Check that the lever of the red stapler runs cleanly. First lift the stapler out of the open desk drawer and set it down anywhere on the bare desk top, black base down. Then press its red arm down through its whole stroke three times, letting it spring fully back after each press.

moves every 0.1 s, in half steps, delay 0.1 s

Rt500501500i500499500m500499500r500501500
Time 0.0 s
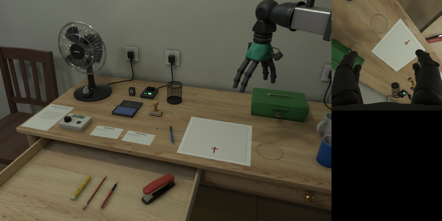C531 R580602474500600500412500453126t518426647i518574647m482574647r482426647e595541454

R487500494499506503500t500509500i500491500m500491500r500509500
R468500482496514508500t500512500i500488500m500488500r500512500
R445498472492522512500t500511500i500489500m500489500r500511500
R426496462487528516500t500508499i500490499m500490499r500510499
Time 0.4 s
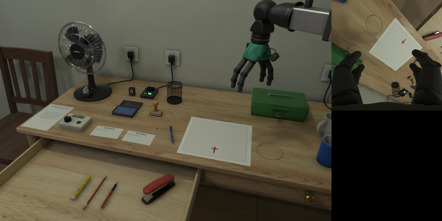C531 R575602472496600498409496460111t518436647i518564647m482564647r482436647e593541453

R414494458483534517500t500506500i500489500m500489500r500511500
R408492453481536518500t500505500i500489500m500489500r500511500
R405490452478538517500t500506500i500488500m500488500r500512500
R404486450476538515500t500507500i500489500m500489500r500511500
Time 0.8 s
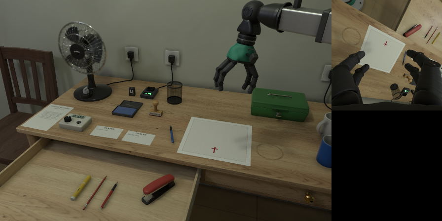C531 R552601460480597487403479491089t518445647i518550647m482550647r482450647e581541450

R405484452473536514500t500508500i500489500m500489500r500511500
R405482452471536513500t500508500i500490500m500490500r500510500
R405478452470536511500t500509500i500495500m500495500r500505500
R405476452469534509500t500509500i500496500m500496500r500504500
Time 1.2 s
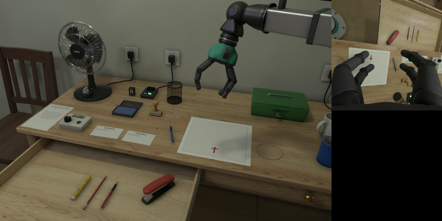C531 R531597449466591475407471523067t518455647i518538647m482538647r482462647e569541447

R405474452466534506500t500509500
R405472452463534505500t500503500i500491499m500491499r500510499
R405470452463532503500t500514497i500475494m500475494r500525494
R405468452460530502500t500505499i500493499m500493499r500506499
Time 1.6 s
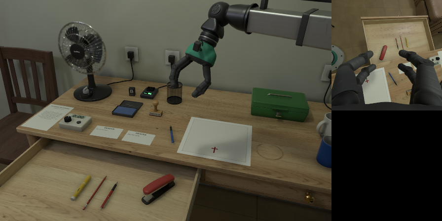C531 R512591440456582464416477550055t518462647i518533646m482533646r482467646e559541446

R410468455461528500500t500500501i500507501m500507501r500492501
R421470461465524498500t500494502
R437474468471518498500
R456480478480512499500t500499500
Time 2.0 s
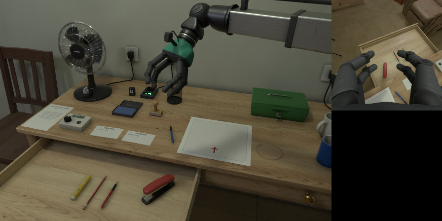C531 R491584429448570451429496570054t518464647i518534647m482534647r482465647e543541444

R474486486489508500500
Ri500501500m500501500
R500498500498500501500
hold
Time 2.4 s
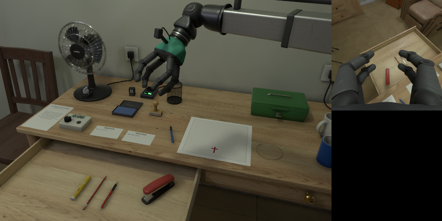C531 R488582428446568449431500573055t518464647i518536647m482536647r482464647e541541444

hold
R500502500
R500506500
R500514500e500514500
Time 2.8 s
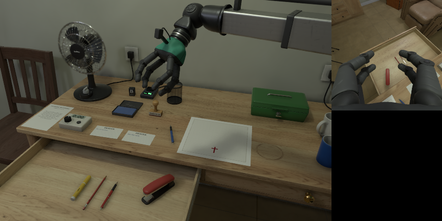C531 R488583428446567449431500573055t518464647i518536647m482536647r482464647e541541444

R500522500e500522500
R500528500e500528500
R500534500e500534500
R500540500e499538498
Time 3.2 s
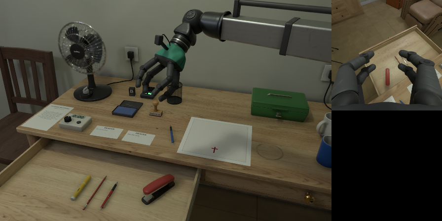C531 R488588428446567449431500573055t518464647i518536647m482536647r482464647e541545444

R500548500e499542498
R500554500e497544497
R500556500e497544497
R500552500e497542499
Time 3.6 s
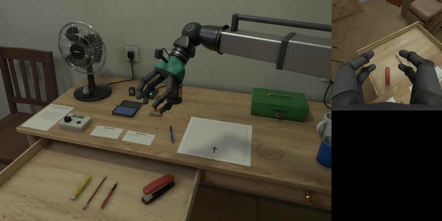C531 R488598428447569450431500573055t518464647i518536647m482536647r482464647e540555444

R500552500e499542498
R500548500e500542500
R500550500e500542500
R500550500e500542500
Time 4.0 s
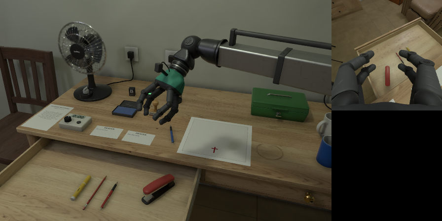C531 R488608428447569450431500573055t518464647i518536647m482536647r482464647e540565443

R500550500e500544500
R500550500e500542500
R500550500e500542500
R500550500e500542500
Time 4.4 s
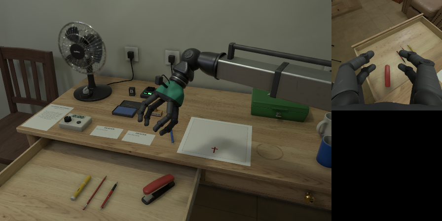C531 R488618428447569450431500573055t518464647i518536647m482536647r482464647e540575443

R500552500e500542500
R500552500e499542498
R500552500e500542500
R500548500e500542500
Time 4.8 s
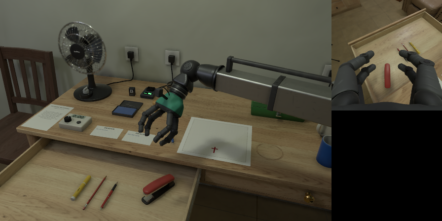C531 R488628428447569450431500573055t518464647i518536647m482536647r482464647e540585443

R500548500e500544500
R501550502e500544500
R501550502e500542500
R500550500e500542500
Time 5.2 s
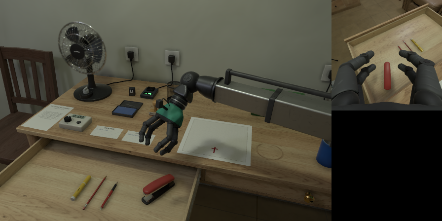C531 R488639428447569450431500573055t518464647i518536647m482536647r482464647e540597444

R500548500e499542498
R500552500e499542498
R500550500e499544498
R500550500e499542498
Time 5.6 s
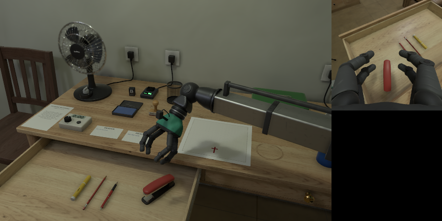C531 R488649428447569450431500573055t518464647i518536647m482536647r482464647e540607444

R500550500e500544500
R500552500e499542498
R500548500e500542500
R500550500e500542500
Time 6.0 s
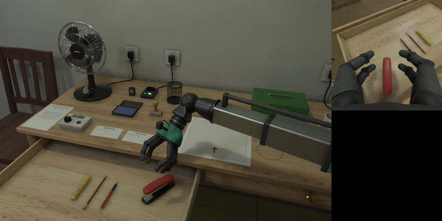C531 R488658428447569450431500573055t518464647i518536647m482536647r482464647e540615444

R500550500e500542500
R500548500e500544500
R500544500e503542501
R500538500e503542503
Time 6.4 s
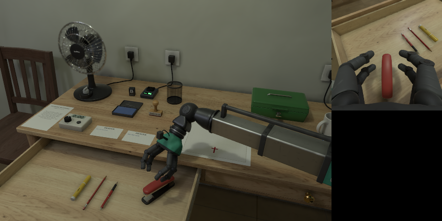C531 R488669428447568450431500573055t518464647i518536647m482536647r482464647e540627444

R500530500e503534501
R500522500e500522500
R500514500e500514500
hold
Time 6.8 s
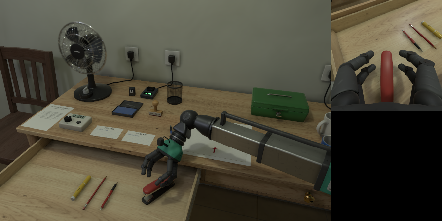C531 R488674428446567449431500573055t518464647i518536647m482536647r482464647e541633444

hold
R500516500507500491500
R499532498515500484500
R499538496520500480500
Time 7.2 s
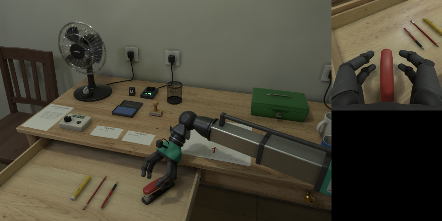C531 R488678428451573453431500573055t518464647i518536647m482536647r482464647e538633442

R500538496520500480500
R499528498515500484500
R500518500511500489500
hold
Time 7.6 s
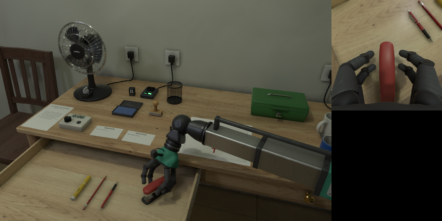C531 R488684428460584462431500573055t518464647i518536647m482536647r482464647e533633437

hold
hold
Rt500509500i500492500m500492500r500508500
Rt500512500i500488500m500488500r500512500
Rt500513500i500488500m500488500r500512500
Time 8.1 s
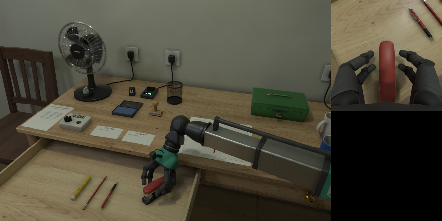C531 R488685427461584463431500573048t518468647i518533647m482533647r482467647e533633437

Rt500513500i500488500m500488500r500512500
Rt500506500i500490500m500490500r500510500
Rt500500499i500500499m500495500r500505500
Rt500505499i500496499m500499500r500501500
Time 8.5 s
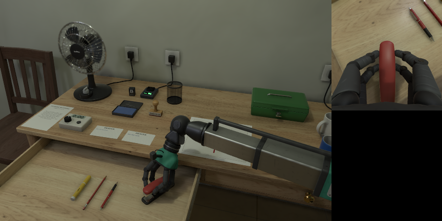C531 R488685427461584463431500573031t518478648i518524648m482519647r482481647e533633437

Rt500518494i500479492m500483493r500517493
Rt500530487i500462482m500467482r500533482
Rt500538478i500450469m500457470r500542471
Rt500535480i500452471m500460474r500537476
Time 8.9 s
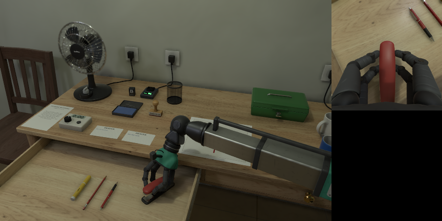C531 R488685427461584463431500573028t518480647i518524647m482516645r482487645e533633437

R500500500t500533482i500453473m500462476r500534478
Ri500454474r500533479
Rr500534479
hold
R500498500i500453472
R500488500e497488499
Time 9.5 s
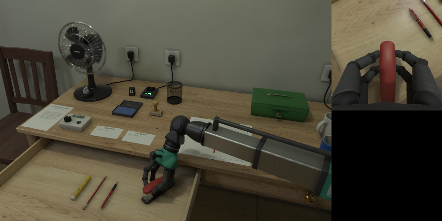C531 R488685427461584463431500573027t519481646i518524647m482516645r482487644e533633437

R500474500e499474498
R500460500i500454473e500462500
R500448500e503456503
R503444501e506456504
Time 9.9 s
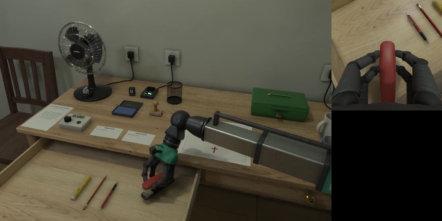C531 R488677427460583462431500573027t519481646i518524647m482516645r482487644e533625437

R503446501e503456503
R500448500e501458502
R499450498e497458499
R500450500e499458498
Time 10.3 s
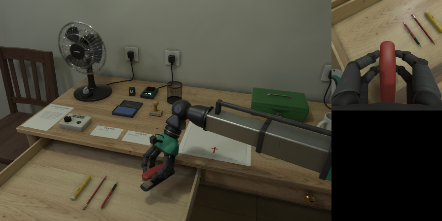C531 R488666427459583462431500573027t519481646i518524647m482516645r482487644e534615437

R500450500e500458500
R500448500e500458500
R500448500e500456500
R501450502e500458500
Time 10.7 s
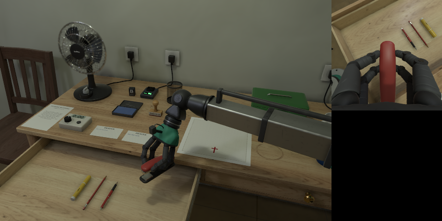C531 R488657427459583462431500573027t519481646i518524647m482516645r482487644e533608437

R500456500e497458497
R500468500e496464495
R500486500503500497500
hold
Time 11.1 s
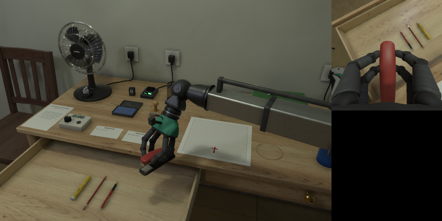C531 R488650428461584463431500573027t519481646i518524647m482516645r482487644e533598437

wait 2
Ri500453472m500461475
R501500502
R497502520501508497500
R490504547501518497500
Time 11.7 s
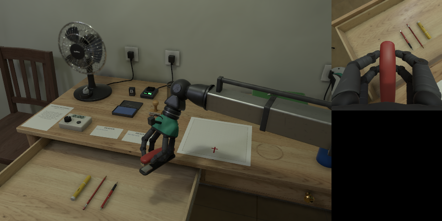C531 R488650428461584463432500573027t519481646i518524647m482515645r482487644e532598438

R482504573503528497500
R478506589502536495500
R476506601502540495500
R474504608503542497500
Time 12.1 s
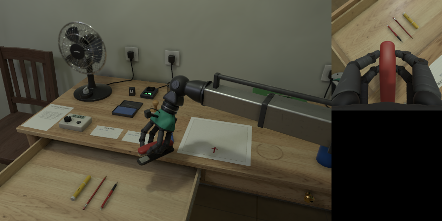C531 R484651446456586474451501587027t519481646i518524647m482515645r482487644e530598449

R474504608503544497500
R475502610502544499500
R474500608503542501500
R475500610503542501500
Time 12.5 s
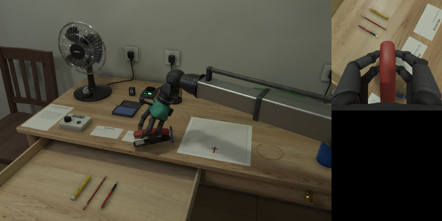C531 R478651470452587490481501598027t519481646i518524647m482515645r482487644e527598462

R475498610501542504500
R474496606501540504500
R476494596501536504500
R480494584502532506500
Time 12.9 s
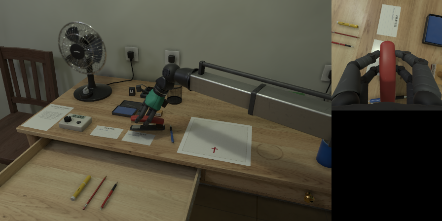C531 R473651492449586504509500600027t519481646i518524647m482515645r482487644e523598473

R486494565501526504500
R489496545501518504500
R494498524
Rr500533480
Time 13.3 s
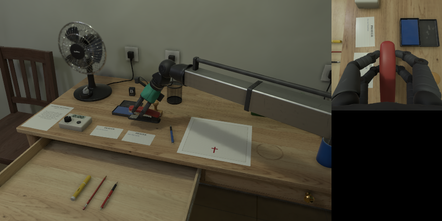C531 R469650507448584515528500596027t519481646i518524647m482515645r482487644e520598482

hold
R502500499
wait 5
R502506499
R502518499e499518498
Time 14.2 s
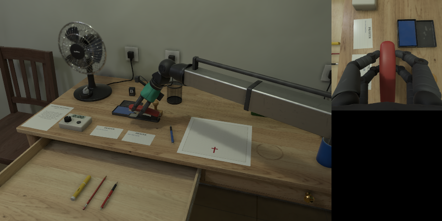C531 R469650508448584516529500596027t519481646i518524647m482515645r482487644e520598482

R500532500e499532498
R500542500e498540501
R500540500e500542500
R500528500e500530500
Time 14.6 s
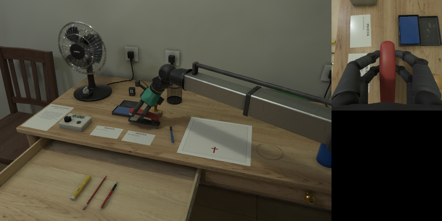C531 R469656508448584516529500596027t519481646i518524647m482515645r482487644e520604482

Re498512501
Ri501452470
hold
hold
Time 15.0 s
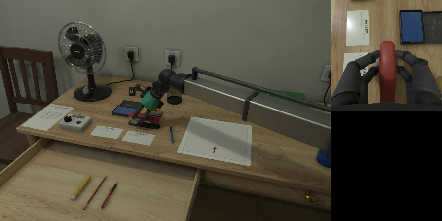C531 R469659508448584516529500596027t519480647i518524647m482515645r482487644e519608482

Rt499531485i501456476m501464479r501531483
R502502499t500515495i500478492m500482493r500515494
Rt500499500i500500501m500500501r500500501
Rt500498500i500502500m500501500r500499500
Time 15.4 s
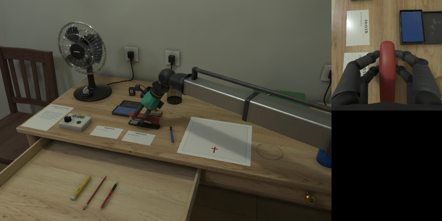C531 R469659508449584516529500596029t519479647i518524647m482516646r482486645e519608482

R500500500t500498500i500503500m500503500r500498500
R500498500501500504500t500497499i500503499m500503499r500497499
R500494500501500508500t500491499i500509499m500512500r500487500
R502486499502500512500i500507500m500512501r500485501
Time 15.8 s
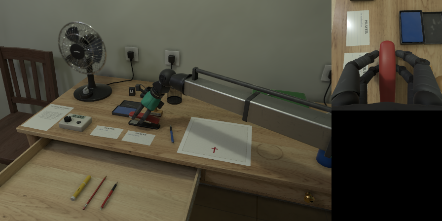C531 R469659508446583516529500596038t519474647i518529647m482521645r482481645e521608482

R503476501505500519500t500495500i500503500r500488502
R502466499507498525500i500499500
R500460500509500529500
R500460500508502527500m500501500
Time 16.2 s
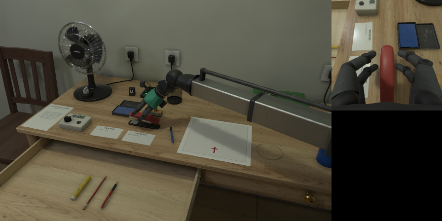C531 R469653508435573519528500596047t519469646i518532647m482530646r482470647e526608480

R502468499506502521500
R500478500505502513500
R500488500
R500496500501500502500
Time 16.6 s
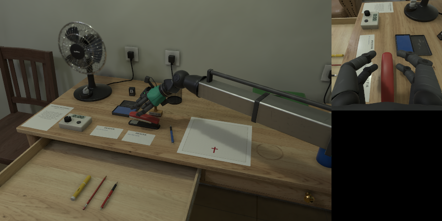C531 R469647508426563523530500595046t519469647i518531646m482531646r482470647e533608477

hold
hold
R497502499t500504500i500496500m500496500r500504500
R494502500t500505500i500495500m500495500r500505500
R493502503t500505500r500505500
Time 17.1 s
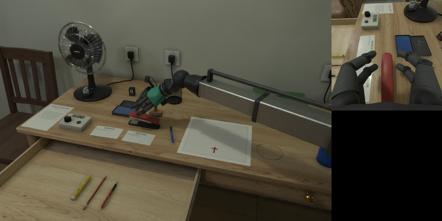C531 R469646508426563523530500595045t519470647i518531646m482530646r482470647e533608477

R491500504t500505500i500495500m500495500r500505500
R489500504t500505500i500495500m500495500r500505500
R489502504499500498500t500505500i500495500m500495500r500505500
R491502504t500505500i500495500m500495500r500505500
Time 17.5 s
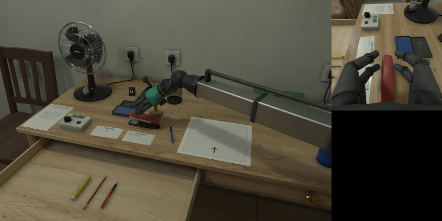C531 R467647509426563523530500595030t519477646i518524646m482523646r482477647e530608478

R488500502t500505500i500495500m500495500r500505500
R488500502t500505500i500495500m500495500r500505500
R489500504t500505500i500495500m500495500r500505500
R491500504t500505500i500495500m500495500r500505500
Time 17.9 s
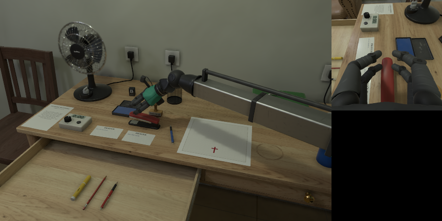C531 R464647510426564523530500595019t519484646i518518646m482518646r482483647e527608479

R493500503t500505500i500495500m500495500r500505500
R494500502500502500500t500505500i500495500m500495500r500505500
R496502501499502498500t500505500i500495500m500495500r500505500
R496504501499500496500t500505500i500495500m500495500r500505500
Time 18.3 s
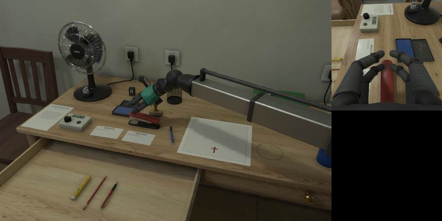C531 R463647511427564524531500595007t519490646i518513647m482512647r482488647e526608479

R498508501498500494500t500505500i500495500m500495500r500505500
R496514501496500491500t500504500i500495500m500495500r500506500
R494520502497500486500i500495500m500495500
R493522503497500486500t500504498i500493497m500494497r500507497
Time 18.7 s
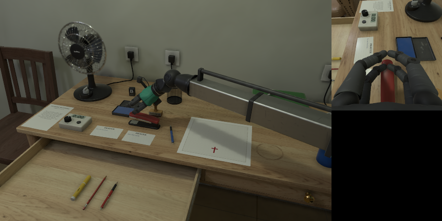C531 R462650511430568522530500595000t519495647i518508647m482507647r482493647e522608481

R494520502495500487500t500508496i500488494m500488494r500512494
R496514501496500491500t500505498i500494497m500494497r500507497
R498510501498500494500
hold
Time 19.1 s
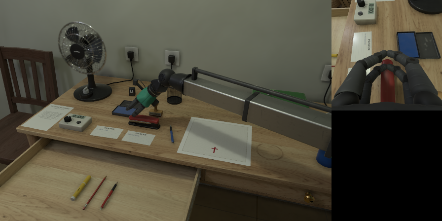C531 R461653511436574521531500595000t519495647i518507646m482506646r482494647e519608482

Rt500504498i500495498m500495498r500505498
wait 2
R503498501501500504500t500503498i500495498m500496498
R506490500503500507500r500504498
R508480499505500513500
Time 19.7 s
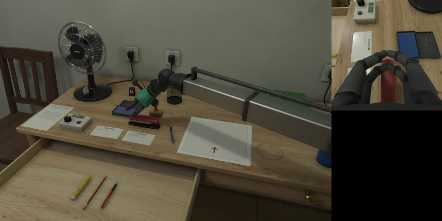C531 R461653511435573521531500595000t519495646i518507647m482507646r482494647e520608481

R510474498506500517500
R507478497506500515500
R504486499502500510500i500496498
R500496500t500503499
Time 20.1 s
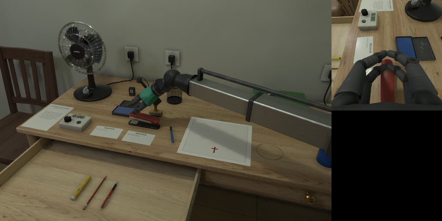C531 R462648511428566523531500595000t519495646i518507647m482507646r482494646e525608480

R498506501499500498500r500504498
R496514501498500490500m500496498
R493520503497500486500
R493522503494500485500
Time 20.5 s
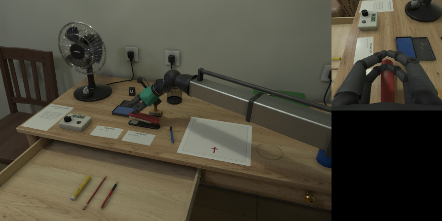C531 R462650511430568523531500595000t519495646i518508646m482506646r482494646e522608481

R494522502495500487500
R496516501498500490500
hold
R502500499501500502500t500502498m500497499
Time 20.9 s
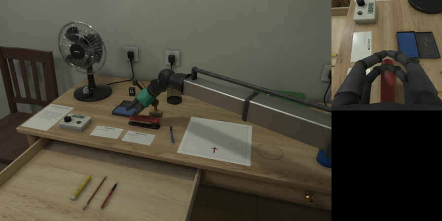C531 R461653511436574521531500595000t519495646i518508646m482507645r482494646e518608482

R506490500501500508500r500504499
R510480498504498516500
R509474496506500517500
R506478498506500515500
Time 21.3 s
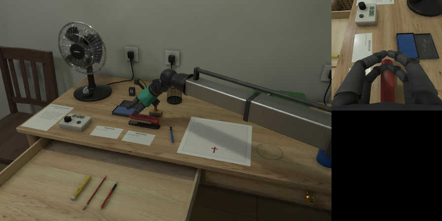C531 R462651511432570521530500595000t519494646i518507646m482507646r482494646e522608481

R504484499504500509500
R501496502
R498506501499500496500
R496516501496500491500
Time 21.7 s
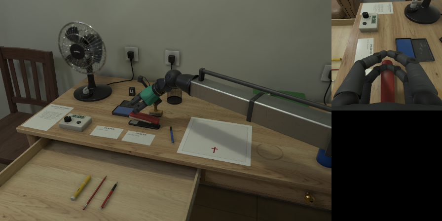C531 R462648511428565523531500595000t519494646i518507646m482507646r482494646e525608480

R494520500495500487500
R493520503496500484500r500503498
R493520503497500486500
R496516501496500491500
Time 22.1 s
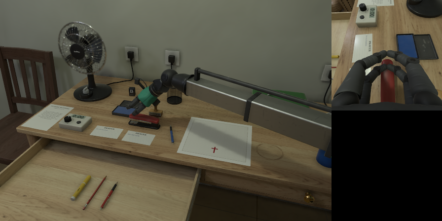C531 R461652511434572521530500595000t519494646i518507646m482507646r482494646e519608482

R498512501498500494500
Ri500497499
hold
hold
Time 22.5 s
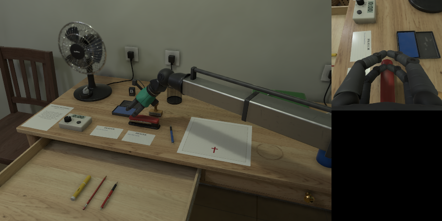C531 R461653511437574521531500595000t519494646i518507646m482507645r482493645e518608482

R504498499501500504500t500499500i500501499m500501500r500500501
R506490498502500510500t500483503i500516502m500516503r500484503
R509478496504500516500t500467501i500532501m500533502r500467502
R511472496506500517500t500465500i500535501m500536501r500462501
R514474497506500515500m500528498r500469498
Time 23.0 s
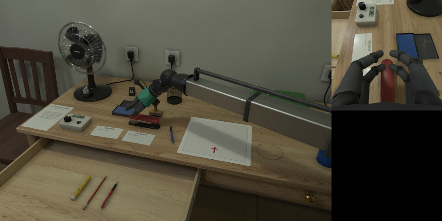C531 R462651511432570522531500595025t519479648i518520648m482519648r482482648e522608481

R521476494503500514500i500512499m500513498r500486498
R534482489502500512500i500504499m500504499r500496499
R548486484503500507500r500501500
R551492483m500499500r500502500
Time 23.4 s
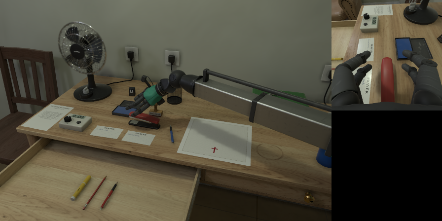C531 R468646509425561524531500595072t519456646i518544647m482545646r482454646e534608476

R546496485501498502500t500501500
R527498492i500499500m500498500r500502500
hold
hold
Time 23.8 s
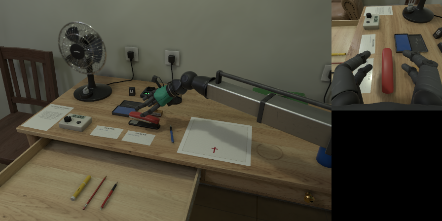C531 R476645506424560524530500595071t519456646i518544647m482544646r482456646e540608474

hold
R500500500
hold
R500496500
R500484500e500482500
R500466500e500468500
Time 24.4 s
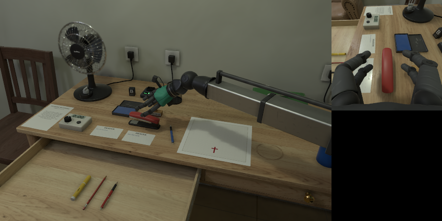C531 R476644506424560524530500595071t519457646i518543647m482543646r482457646e540606474

R500452500e502458499
R500444500e506456498
R500444500e506456498
R500450500e502456499
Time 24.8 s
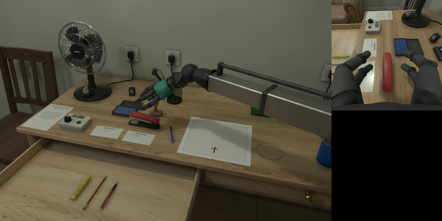C531 R476635506423559524530500595071t519457646i518543647m482543646r482457646e541599474

R500456500e500458500
R500468500e496462501
hold
hold
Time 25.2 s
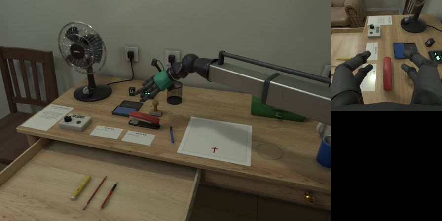C531 R476626506424560524530500595071t519457646i518543647m482543646r482457646e540589474

hold
hold
hold
hold
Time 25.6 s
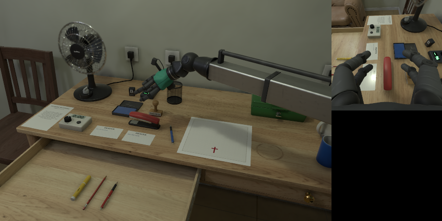C531 R476626506424560524530500595071t519457646i518543647m482543646r482457646e540589474

hold
hold
hold
hold
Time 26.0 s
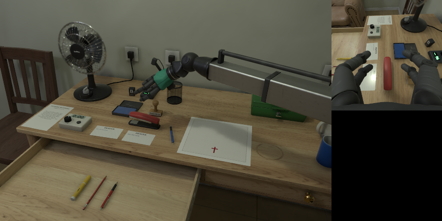C531 R476626506424560524530500595071t519457646i518543647m482543646r482457646e540589474

hold
hold
hold
hold
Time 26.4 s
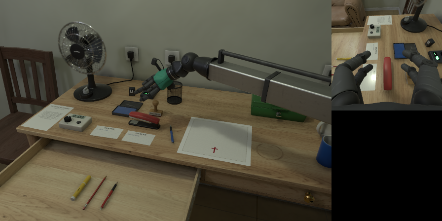C531 R476626506424560524530500595071t519457646i518543647m482543646r482457646e540589474

done
